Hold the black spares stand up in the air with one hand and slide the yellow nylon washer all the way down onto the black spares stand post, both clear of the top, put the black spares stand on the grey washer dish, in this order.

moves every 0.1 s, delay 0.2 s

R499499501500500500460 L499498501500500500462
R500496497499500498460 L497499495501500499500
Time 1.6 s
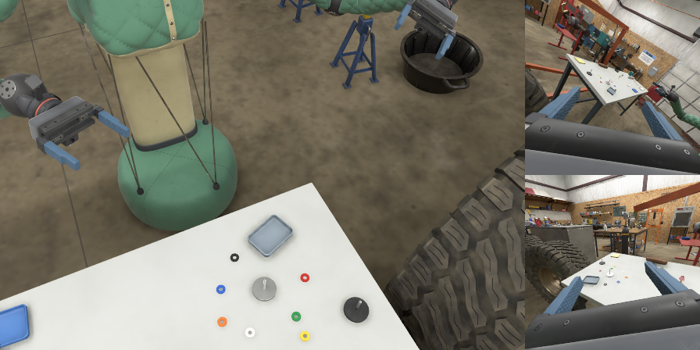C554 R429658381582507444446480418110e263683432 L595660465453507412417463542110e570721609

R503491490499500495460 L494501485502500498500
R507485481498499490460 L489503472503500496500
R511480473497498486468 L486505460504499495500
R516477468495497484500 L483506452505499494500
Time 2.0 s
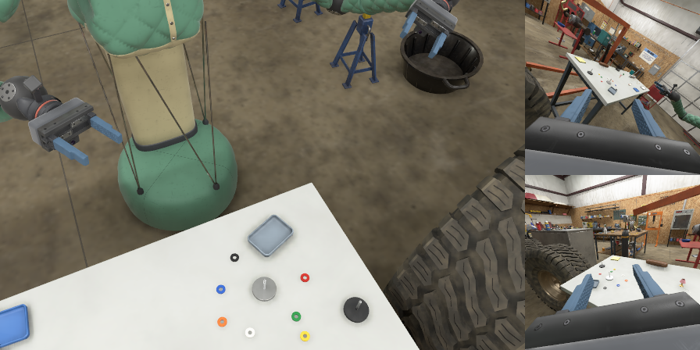C554 R430656378583503444445482419069e264685432 L593661461453509412417463541072e572719608

R520475465494495483500 L482506448506499493500
R525477466494492483500 L482506448506499492500
R529480468494490485500 L482506451506499493500e526474463
R535487470494488488500 L482506451506499493500e520484455
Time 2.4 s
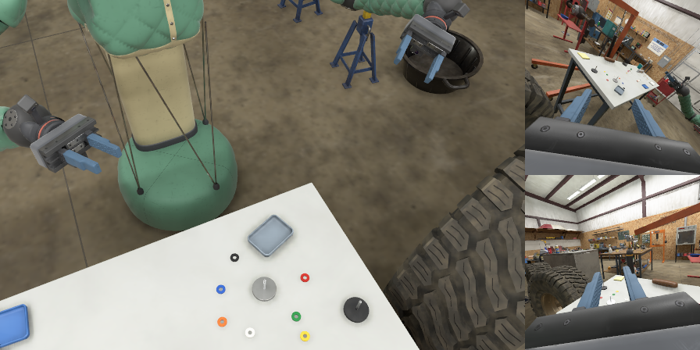C554 R438647364584481449447488416038e277700428 L587664441455520413413468538072e582710600

R540494473495486493500 L482506451506499493500e513496446
R543502477496485497500 L482505450506499493500e509501441
R544509480498486501500 L482505450506499493500
R544515483500488505500e526462463 L483504452506499493500
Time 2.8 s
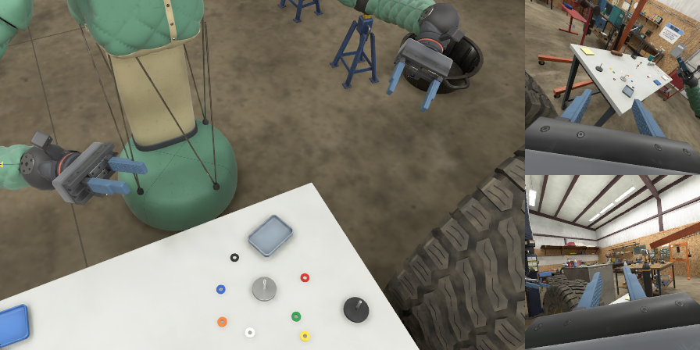C554 R454643352588465467461488409038e295707417 L580668420458532415410473535072e590702584

R545520484500489509500e527456463 L482505450506499493500
R545525486501490512500e529456465 L482505449506499493500
R544529486503491513500e531457468 L482505450506500493500
R543531486504492515500e534455469 L482505450506500492500
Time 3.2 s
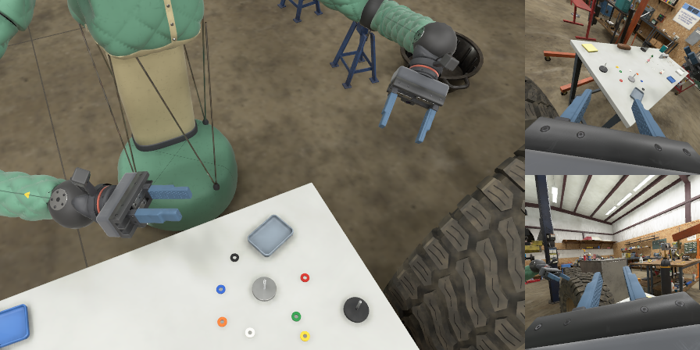C554 R473650344594472483478485403038e306693403 L574671399462543418408479532072e593702561

R541533485505494517500e535452471 L482505449506499492500
R540535485505496518500e539449472 L481506449506499493500
R537535485506498519500e540447475 L482505449505499493500
R535534484506500520500e546442476 L481506449505499493500
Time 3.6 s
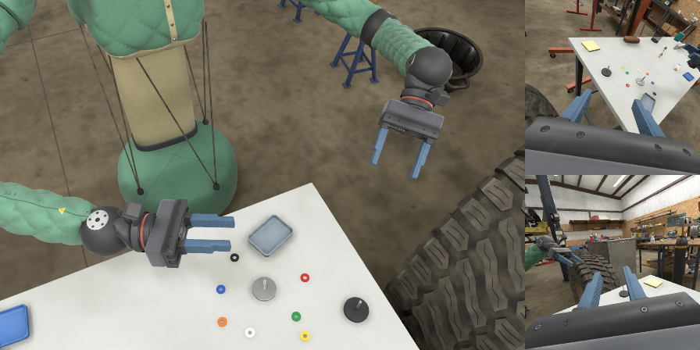C554 R492664338599492492491488401038e318676391 L567674378467553422406486530072e590700537

R531533484506502519500e547437480 L483508450506499493500
R530532485506503519500e553434483 L482511449506499493500
R525532484506504519500 L483515451505499493500
R522530484506505519500 L483520453505499494500
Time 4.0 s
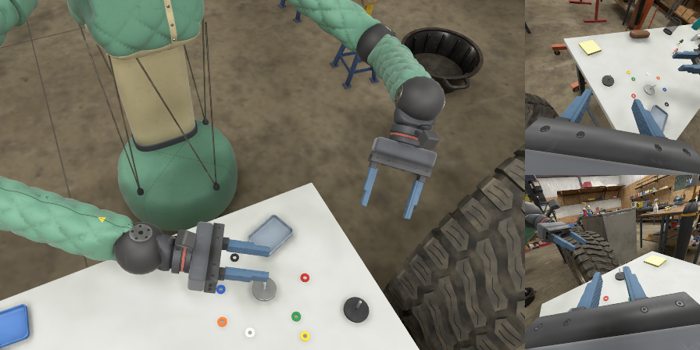C554 R507679331598518493494496400038e334653381 L560678356473563427405492529072e585697514

R520527484505507519500 L485524457504499495500
R518526485505508519500 L487528463503499496500
R516524486505510518500 L490531471502500497500
R514522486504510517500 L492530478501500498500
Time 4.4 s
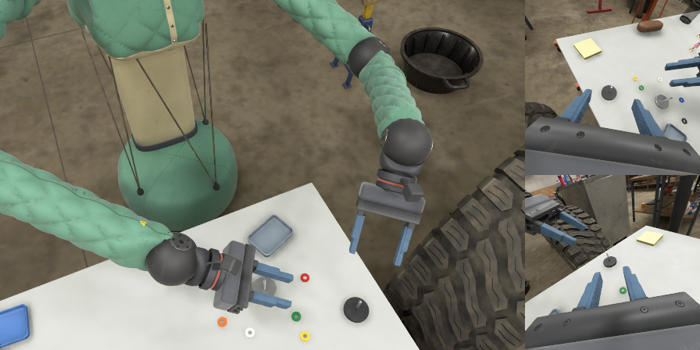C554 R516692324589543489487502401038e354627378 L554688337479569431404498528072e576694495

R511520486504511517500 L495525486
R509518487504512517500 L496517493
R507514488502512515500 L497508498500500499500
R505511490501511513500e559493517 L498501500
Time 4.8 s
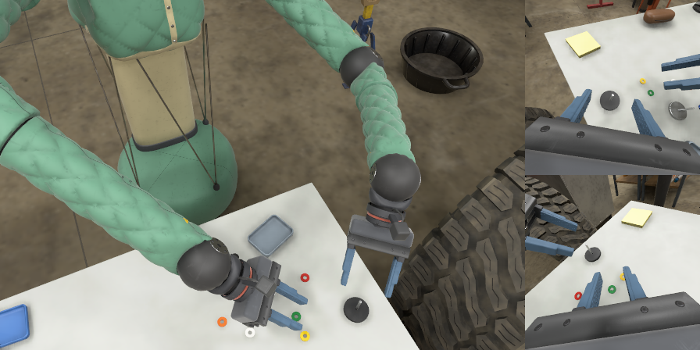C554 R522701317575564481472504404038e380606383 L552700328480571432404500528072e570696488

R502508493501509510500e538508508
R500506496501506507500e524516502
L498499500
L498498500
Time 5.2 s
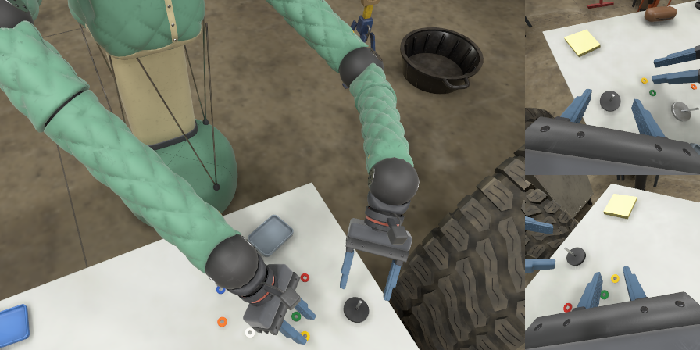C554 R523705312560575473459500409038e401595391 L551701328480571432404500528072e569696487

hold
hold
R499499501 L499498501
R499499501
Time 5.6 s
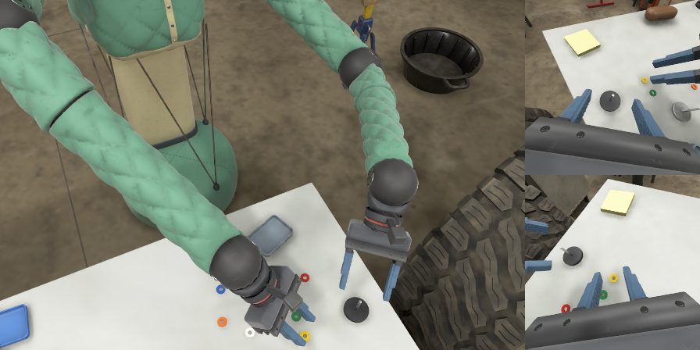C554 R524706312559576473458500409038e403595391 L551701328481571432404500528072e569696487

L498498500
R498497502 L497496501
hold
L498497501
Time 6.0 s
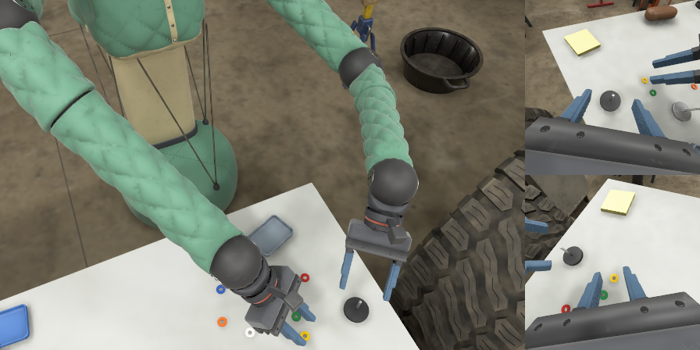C554 R524707312559576473458500409038e403595391 L551701328481571432404500528072e569696487

hold
hold
R501506500e505524494 L498505498
R503513500e506533491 L497513495
R503517500500501500500e505537490 L496521492
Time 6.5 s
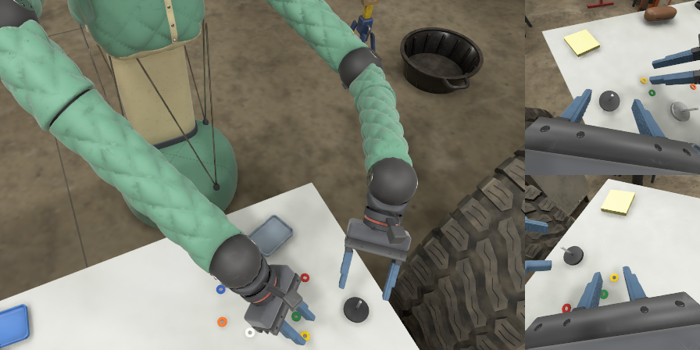C554 R524706312559576473458500409038e403595391 L551701328481571432404500528072e569696487

R502514500e504534491 L496522491500499500500
R501511501e503531492 L496519494
R501507501 L497514497
L498509499
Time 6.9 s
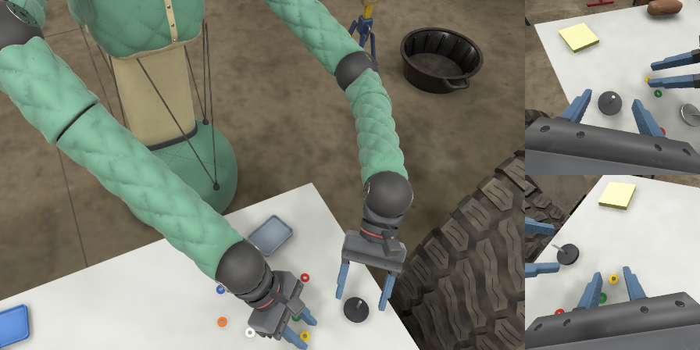C554 R525713312558576472457500410038e403602389 L550709325481571432404500528072e566698486

L498506499
R499498502 L499503500
hold
hold
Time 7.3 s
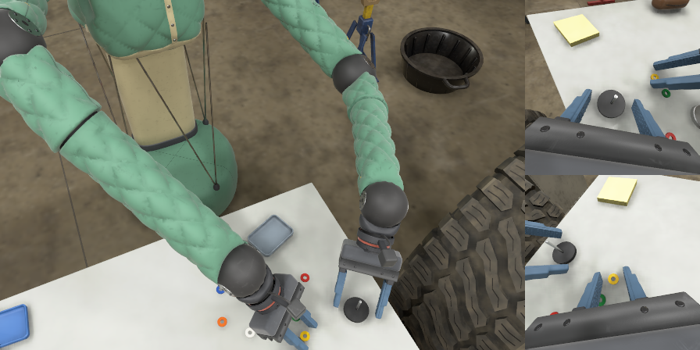C554 R525715312558576472457500410038e403604389 L550714324481571432404500527072e565700486

R499498501500500500462 L498498500500500500460
L498498500500500500460
L498498501500500500460
L499497501500500500460
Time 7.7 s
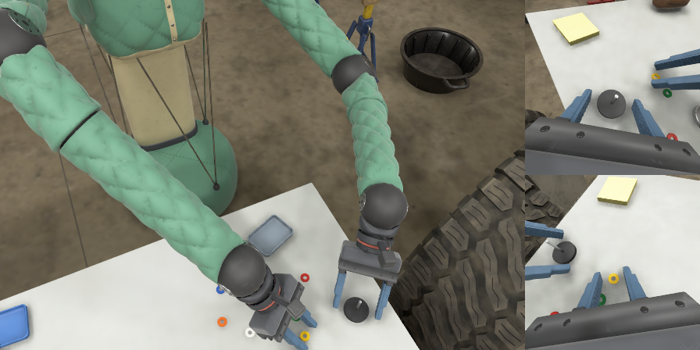C554 R525715312558576472457500410035e403604389 L549715324481571432404500527072e565700486

L499498501500500500490
L499498500500500500490
L499498501500500500490
hold
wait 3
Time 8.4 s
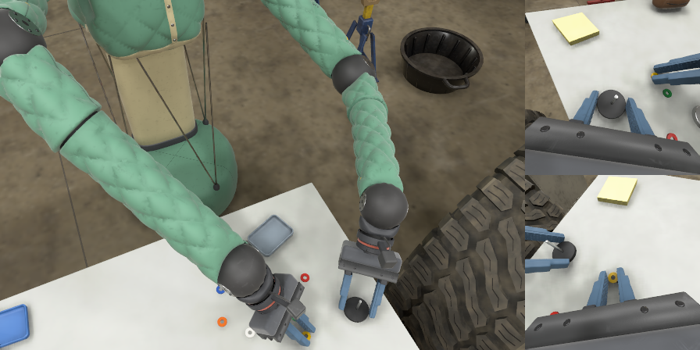C554 R525715312558576472457500410018e403604389 L550715324481571432404500527049e565700486

hold
hold
hold
R499497501
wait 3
R500488502500498500500e495519494 L498488501500501500500
R500477503500496500500e487519491 L497476501500503500500
R500463505500493500500e477520488 L494462502500507500500
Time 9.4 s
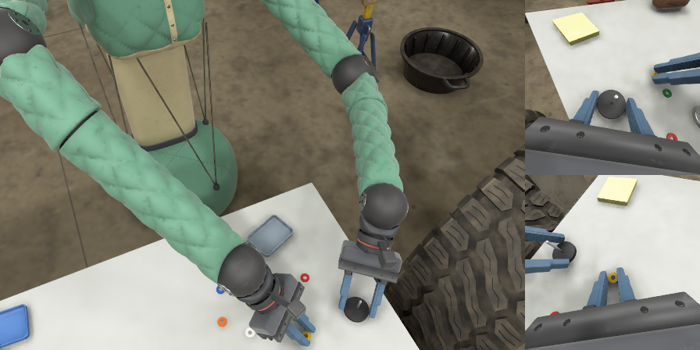C554 R525715312558576472457500410018e403604389 L550715324481571432404500527049e565700486

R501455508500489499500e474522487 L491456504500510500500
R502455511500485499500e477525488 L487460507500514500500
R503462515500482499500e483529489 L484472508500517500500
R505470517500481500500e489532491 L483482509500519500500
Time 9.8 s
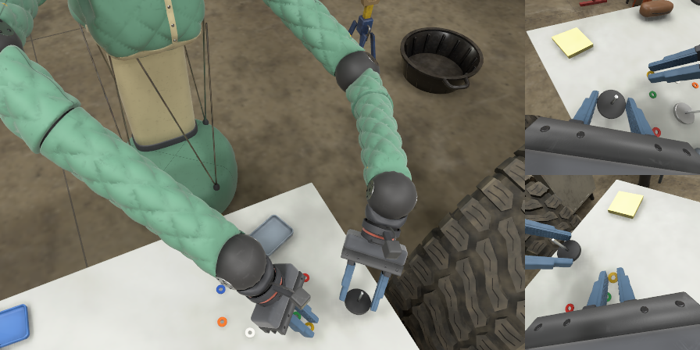C554 R526703313560576478466500406018e393604386 L548703324475571434406500535049e566695484

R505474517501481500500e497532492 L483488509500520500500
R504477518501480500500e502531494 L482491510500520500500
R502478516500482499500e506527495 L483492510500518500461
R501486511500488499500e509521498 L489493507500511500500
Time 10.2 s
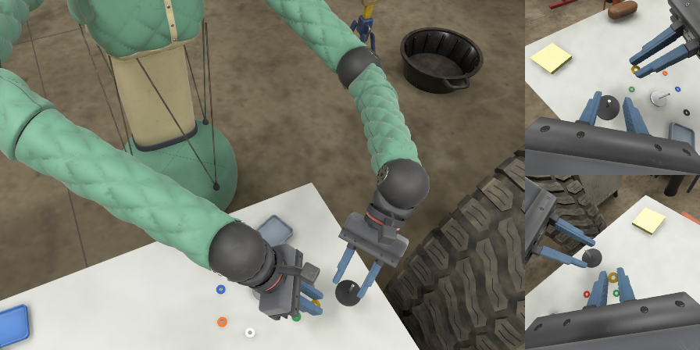C554 R528690320564577494491500400018e385609383 L542694328459571443419500558039e567691481

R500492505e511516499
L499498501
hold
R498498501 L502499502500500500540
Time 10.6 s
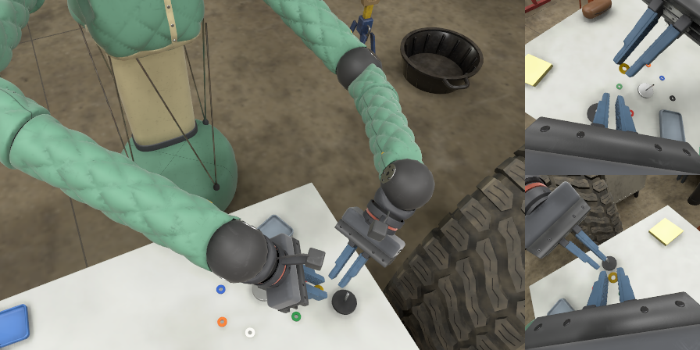C554 R529684324565576505508500400018e384613382 L537692330450571450429500571001e566690479

R498498501 L510500504500500500540
L518504506500500500540
L523512506500500500540
L519518504500500500540
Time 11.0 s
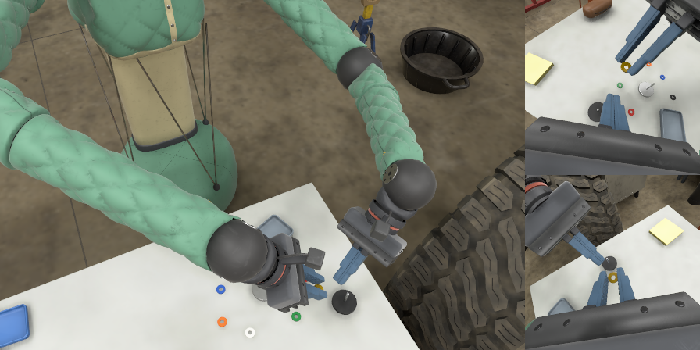C554 R529684324565576505508500400018e384613382 L539693331450571450429500571010e566690480

L510517501500500500522
L502512499
hold
L498500500
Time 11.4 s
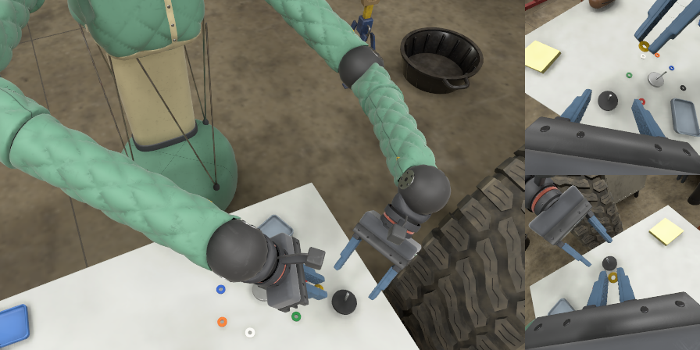C554 R529684324565576505508500400018e384613382 L547699332450571451429499571072e568691482

hold
hold
L497505499
L495513497
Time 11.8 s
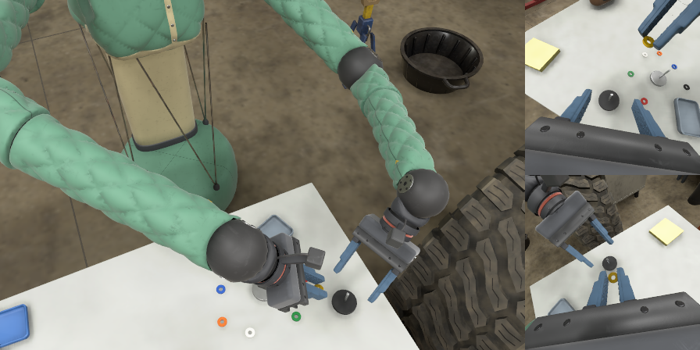C554 R529684324565576505508500400018e384613382 L547701332450571451429500571072e567692482

L492520494499500499500
L492522493
R499498501 L493519495
L496514497500499500500
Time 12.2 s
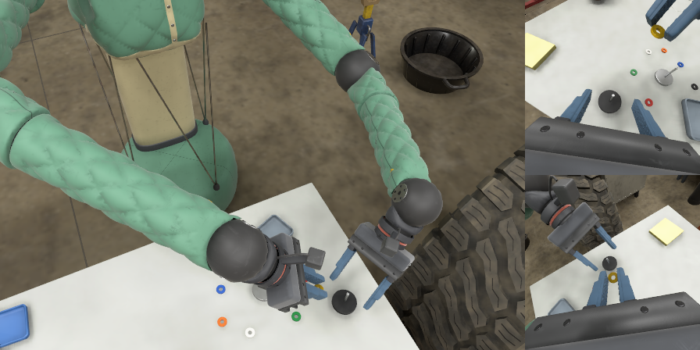C554 R529684324565576505508500400018e384613382 L545708330450571450430500571072e566694482

L497509499
L498506500
L498503500
hold
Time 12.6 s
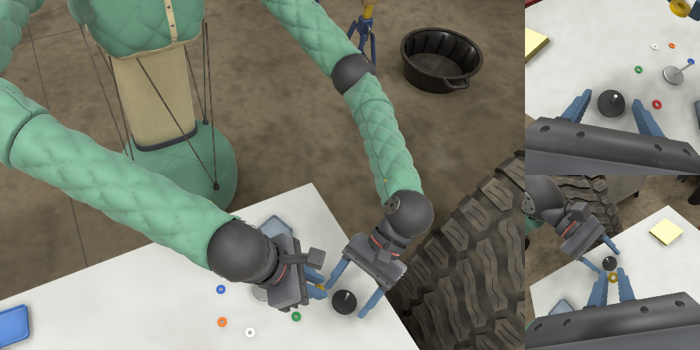C554 R529684324565576505508500400018e384613382 L544714328451571450429500570072e564696481

hold
L499497501500500500460
L499497501500500500460
L499498501500500500460
L499498501500500500460
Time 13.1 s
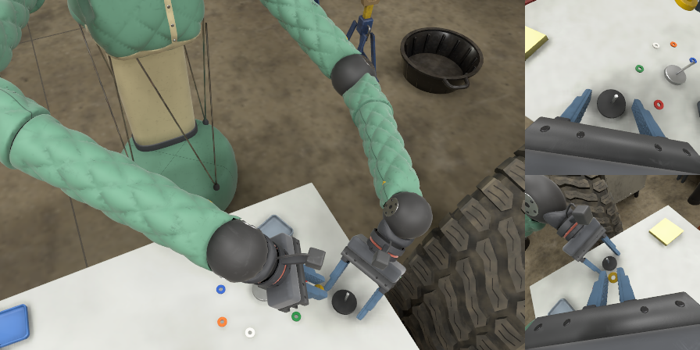C554 R529684324565576505508500400018e384613382 L543715328451571450429500570072e563697481

L499498501500500500490
L499498501500500500490
L499498501500500500490
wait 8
R499495504500497500500 L499489501
R500491507500493500500 L498479502500501500500
R500486510500489500500 L496466503500503500500
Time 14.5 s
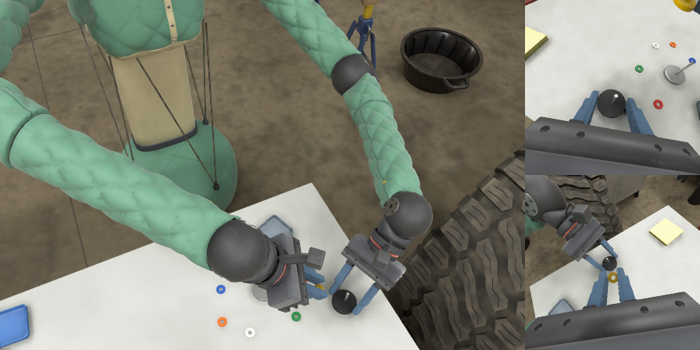C554 R529684324565576505508500400018e384613382 L543714328451571450429500570049e563697481

R501481513500486500500 L492459504500505500500e495485485
R501479515500483500500 L485455507500509500500e493484483
R502479516500483500500 L477462511500513500500
R502480515500483500500 L475470512500514500500
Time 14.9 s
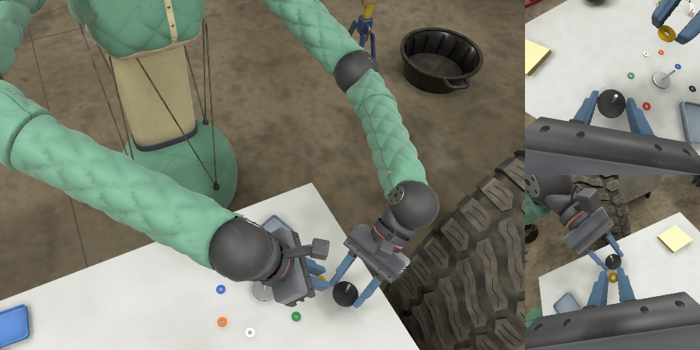C554 R530680327563576514522500403018e384615382 L542703329449571452432500573049e565692480

R503484515500485500500 L478480511500513500500
R505495512500490500500 L484488508500510500500
R507505510500494500500 L489491505500506500500
R505509507 L494494503500503500500
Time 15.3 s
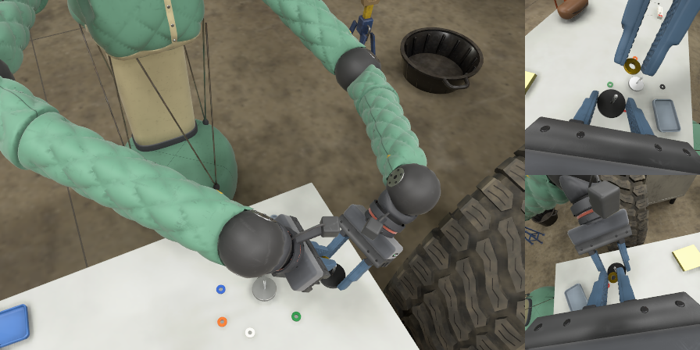C554 R531672333558576529544500410018e389616382 L533691333441571462446500584049e564688477

R502508504
hold
R499500501
hold
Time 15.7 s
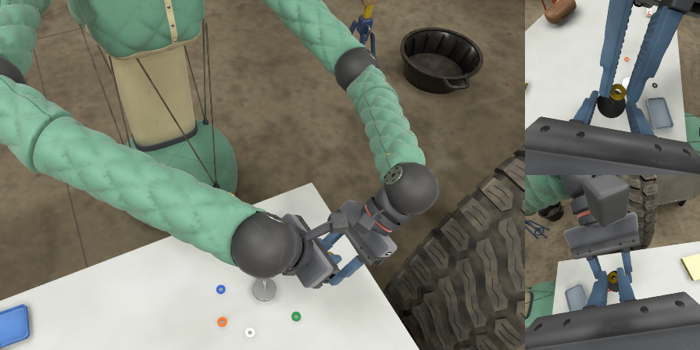C554 R533676336556576532549500413018e392619382 L531690335439571465451500587049e564687476

hold
R498500501
R498502502
R497503502
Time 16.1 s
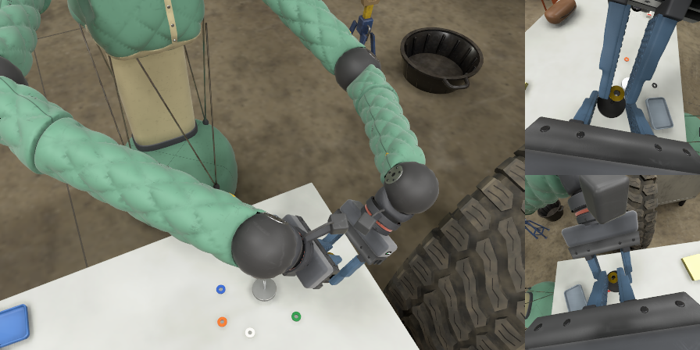C554 R534676336556576532549500413018e392619382 L531689335439571465451500587049e564687476

R498503501
R498503500
R499504501
R498506501
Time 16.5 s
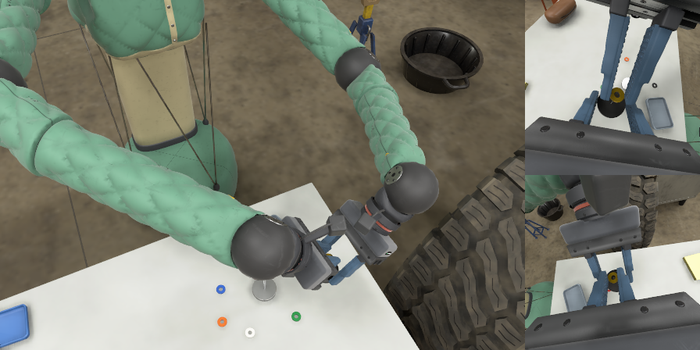C554 R533678336556576532549500413018e392620382 L531689335439571465451500587049e564687476

R498508501
R498510501
R499511501e515516502
R499510501e515516502
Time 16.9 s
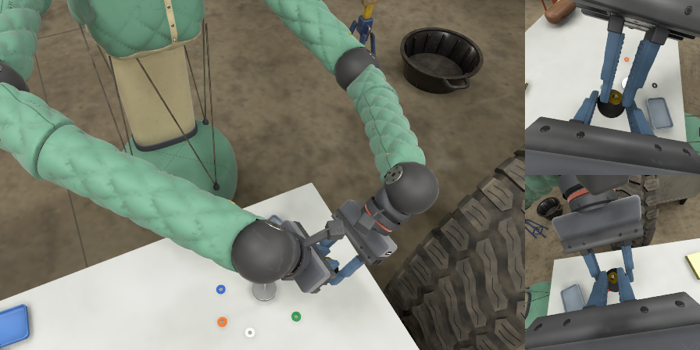C554 R533681336556576532549500413018e392622382 L531689335439571465451500587049e564687476

R499509501e515515502
R498507501e513515502
R498505501e513515502
R498503501e514513502
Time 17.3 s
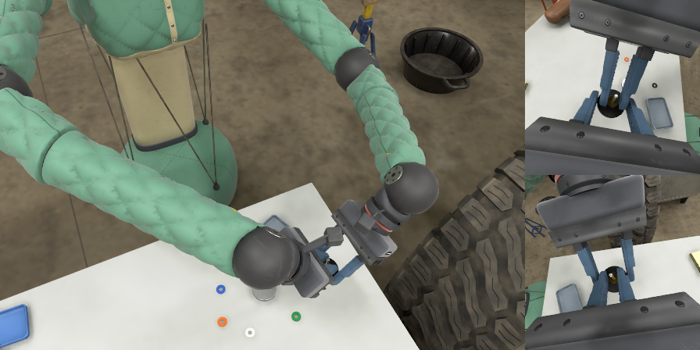C554 R533686336556576532549500413018e392624382 L531689335439571465451500587049e564687476

R499501500
hold
hold
hold
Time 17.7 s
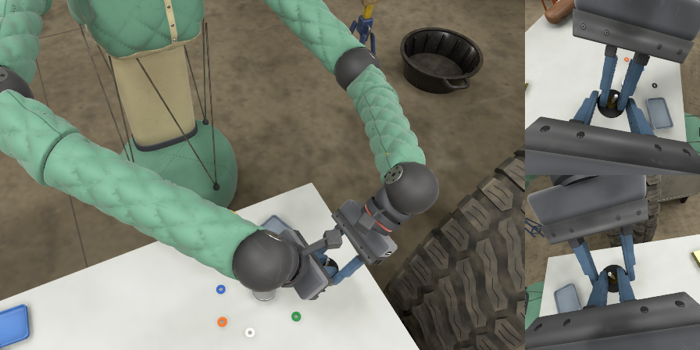C554 R533688336556576532549500413018e392624382 L531689335439571465451500587049e564687476

hold
hold
R498499501
R497499501
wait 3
R499499501500500500510
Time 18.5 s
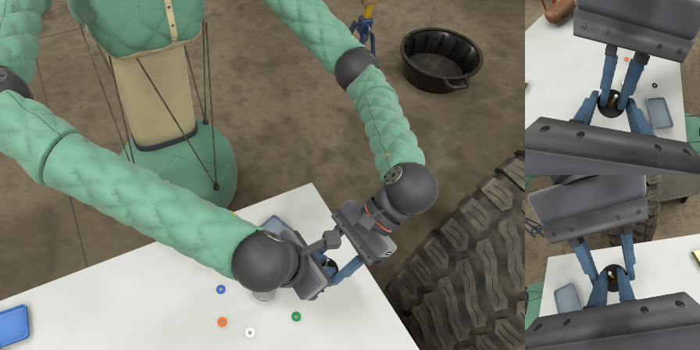C554 R533688336556576532549500413018e392624382 L531690335439571465451500587049e564687476

R499499501500500500505
hold
hold
hold
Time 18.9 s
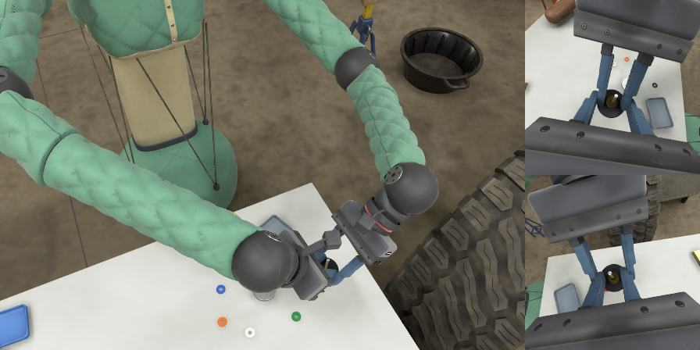C554 R533688336556576532549500413026e392625382 L531690335439571465451500587049e564687476

hold
R496494499
R491487497
R484477493 L498498502500498500500
R477467489 L496499504500495500500
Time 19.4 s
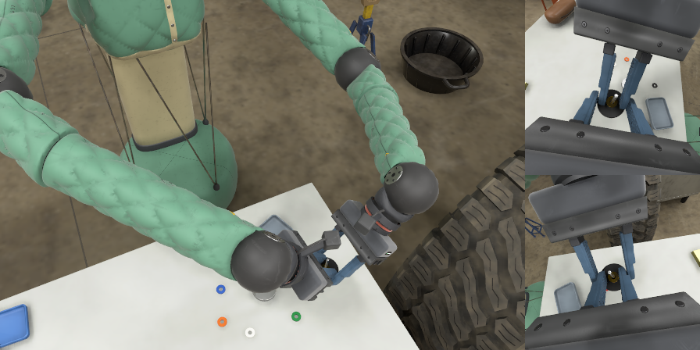C554 R532687335556576532549500413023e392624382 L531689335439571465451500587049e564687476

R469464484 L493499506500491500500
R462467480 L492500508500486500500
R460476479500499500540e488500499 L490500510500483500500
R464482481500499500540e492503499 L490501511500482500500
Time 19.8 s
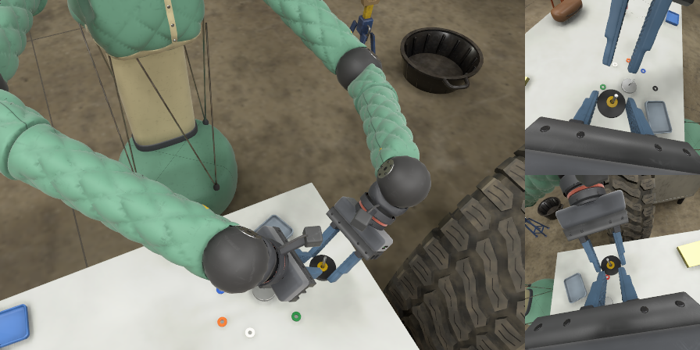C554 R522675330556576531549500413023e384619381 L529690336442571460443500582049e565689478

R470487484500500500540e497505498 L490501512500481500500
R479492490500500500540e502506499 L491501512500481500500
R487495494500500500540e508508499 L491500513500481500500
R495497499500500500540 L490500513499481500500
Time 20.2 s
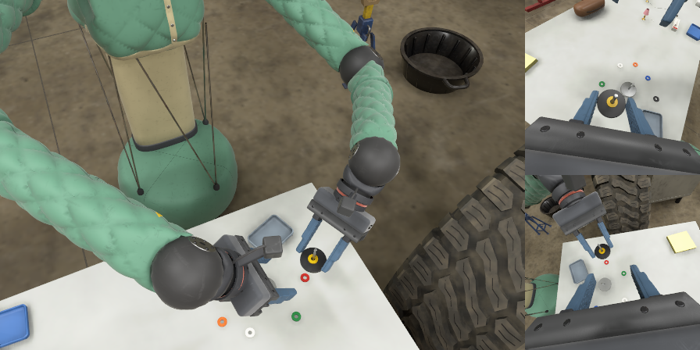C554 R509669322556576532549500413063e375616380 L526691340455571446423500564049e569694487

R499498501500500500521 L491499513499481500500
L490501513500481500500
L491501513500481500500
R499499501 L491501513500481500500e492513500
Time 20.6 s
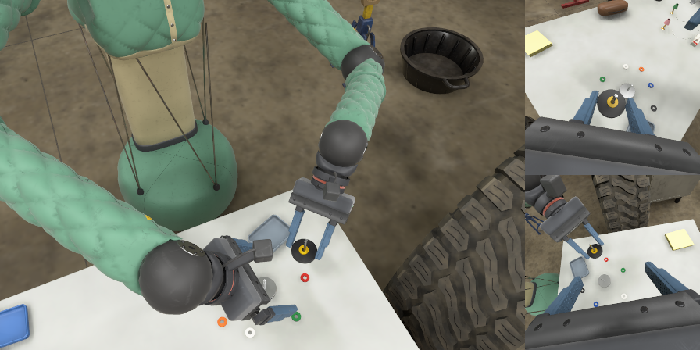C554 R507668321556576532549500413110e373616380 L522692345472571435409501541049e572698493

L491501514500481500500
L490501514500481500500
L491499514500481500500
L491501514500481500500
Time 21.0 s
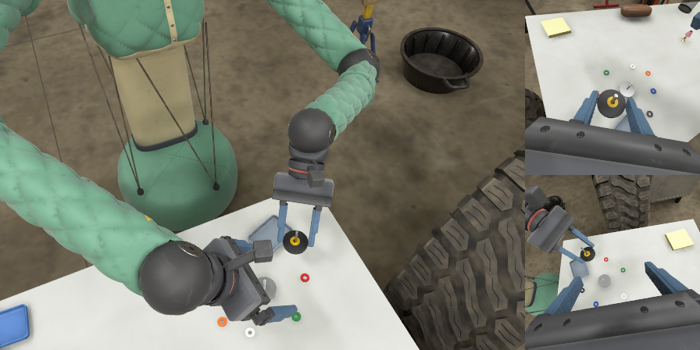C554 R507668321556576532549500413110e373616380 L519693351490571430401500514049e571703495

L491501514500481500500
L490501515500481500500
L490502516500481500500
L488506519500481500500e487508491
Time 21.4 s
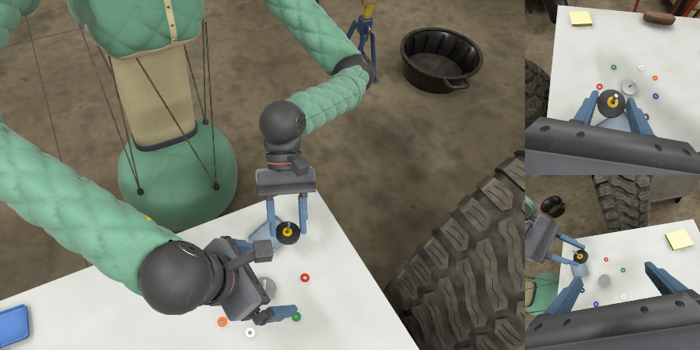C554 R507668321556576532549500413110e373616380 L516694356509571430401500487049e567707495

L486513520501484500500e497499495
L485521521501488500500e508489500
L487522519500493500500e510489503
R500498502 L489518515500497500500e504498503
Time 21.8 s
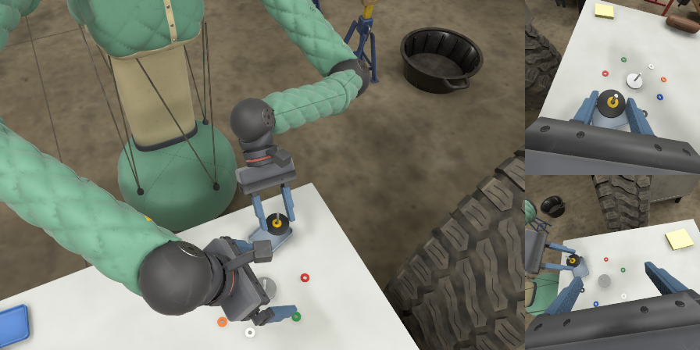C554 R507668321556576532549500413110e373616380 L511698364526571435407500463049e564709493

L494510508e498504502
Le497504500
L499499501500500500500
hold
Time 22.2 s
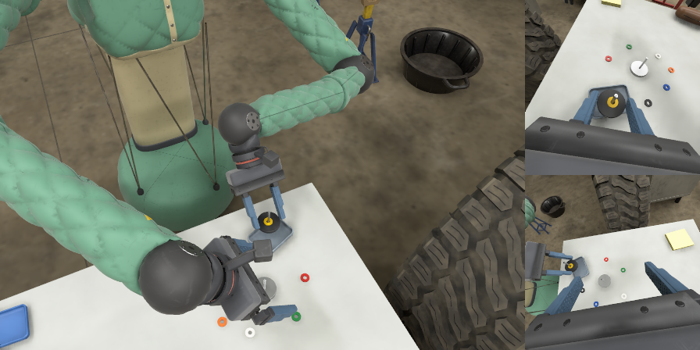C554 R507668321556576532549500413110e373616380 L507705368529571436409500459049e567707495

L499498501
hold
hold
R500498502
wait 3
L501502498
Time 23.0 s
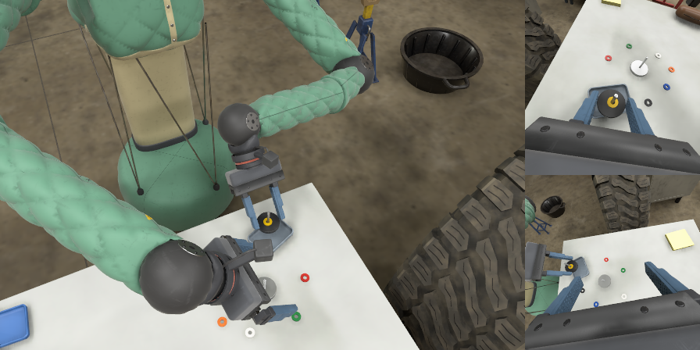C554 R507668321556576532549500413110e373616380 L507705368529571436409500459049e567707495

L503506495
L504510493
R500499501 L503511494
L502510497
L501509500499499500500
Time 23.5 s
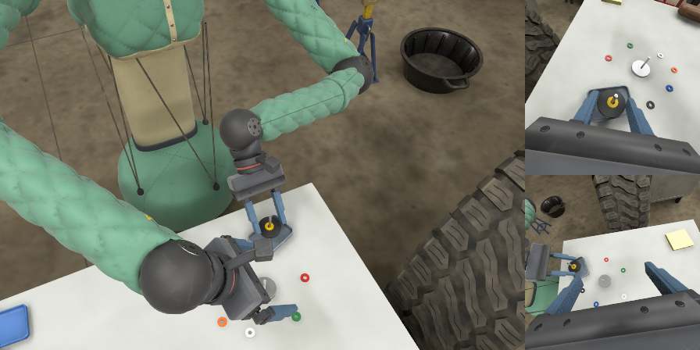C554 R507668321556576532549500413110e373616380 L508708366529571436409500459049e567708495

L500506501
L499505501
hold
hold
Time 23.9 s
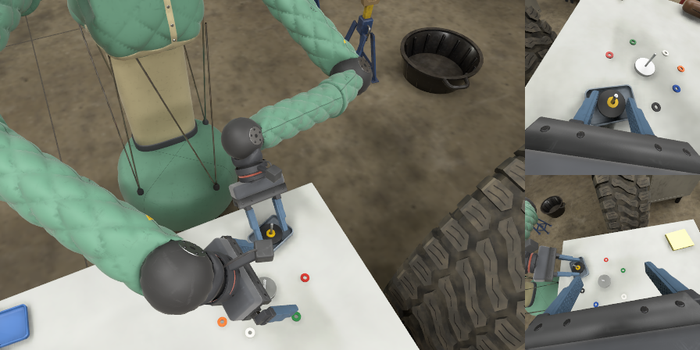C554 R507668321556576532549500413110e373616380 L509712365530571436409500458049e566710496

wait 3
L500498501
hold
hold
L500498501500500500510
L500498501500500500505
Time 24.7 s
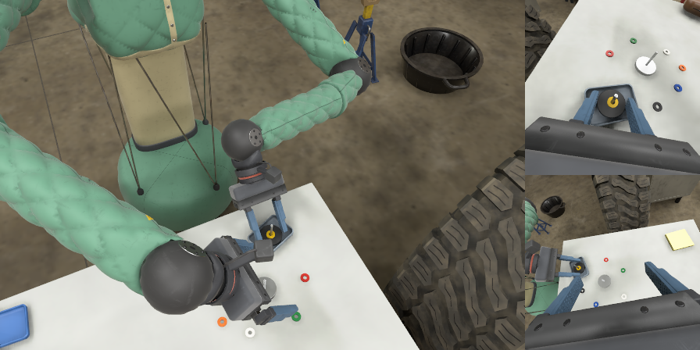C554 R507668321556576532549500413110e373616380 L509713365529571436409500458049e566710496

hold
hold
hold
hold
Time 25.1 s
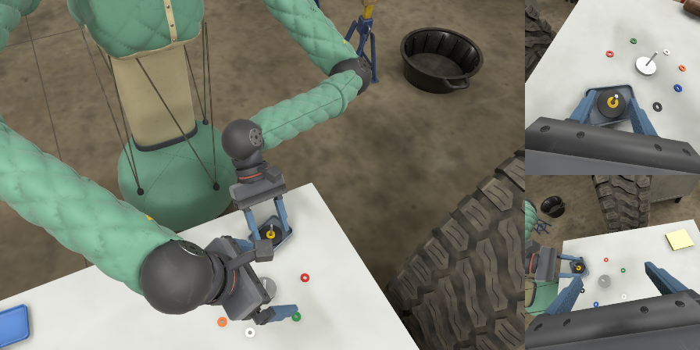C554 R507668321556576532549500413110e373616380 L509713365529571436409500458054e566710496

L499494502
L498485503
L497474506
L495466510e510475490
L493460516500500499540e515466490
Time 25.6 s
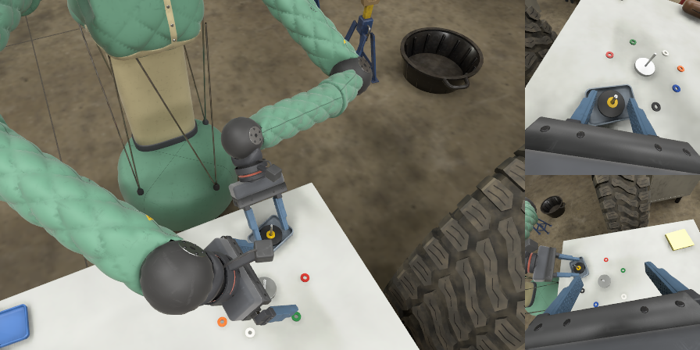C554 R507668321556576532549500413110e373616380 L509711366529571436409500458054e566709496

L491453521500500500540e518459490
L489456523501500500540e515462490
L491458520501500500538e512466491
L492467516e511468493
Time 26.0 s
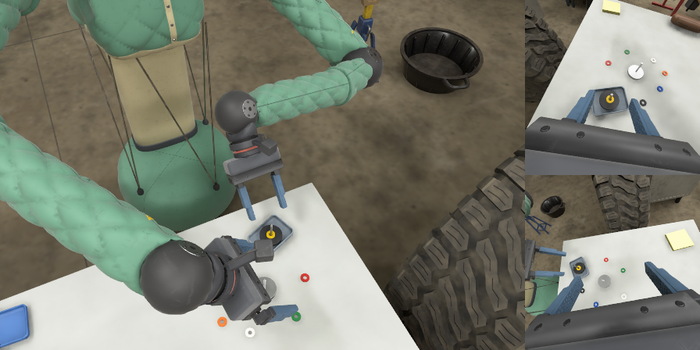C554 R507668321556576532549500413110e373616380 L506696371530570436409500458072e572697492

L494477512e509474496
L497486508e505485497
L498493504
hold
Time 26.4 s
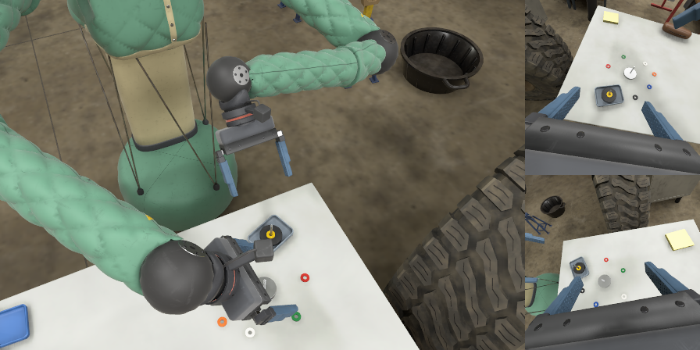C554 R507668321556576532549500413110e373616380 L503682378530571436409500458110e577683490

hold
hold
hold
hold
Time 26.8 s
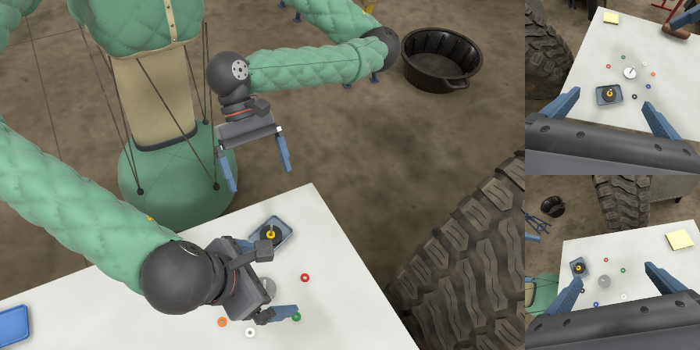C554 R507668321556576532549500413110e373616380 L503681379530571436409500458110e578681490

hold
hold
hold
hold
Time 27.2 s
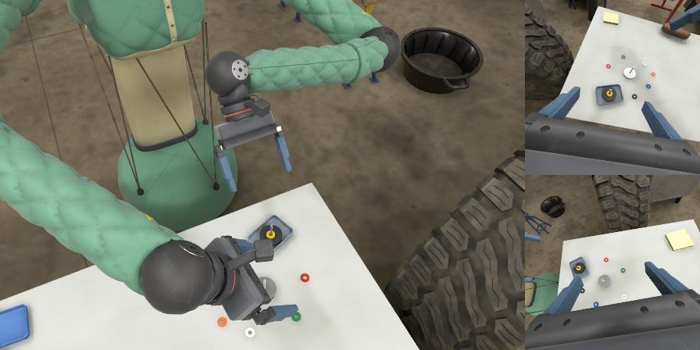C554 R507668321556576532549500413110e373616380 L503681379530571436409500458110e578681490

hold
hold
hold
hold
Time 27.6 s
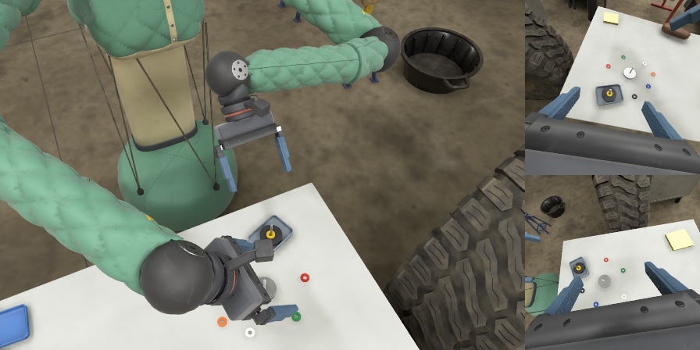C554 R507668321556576532549500413110e373616380 L503681379530571436409500458110e578681490

done
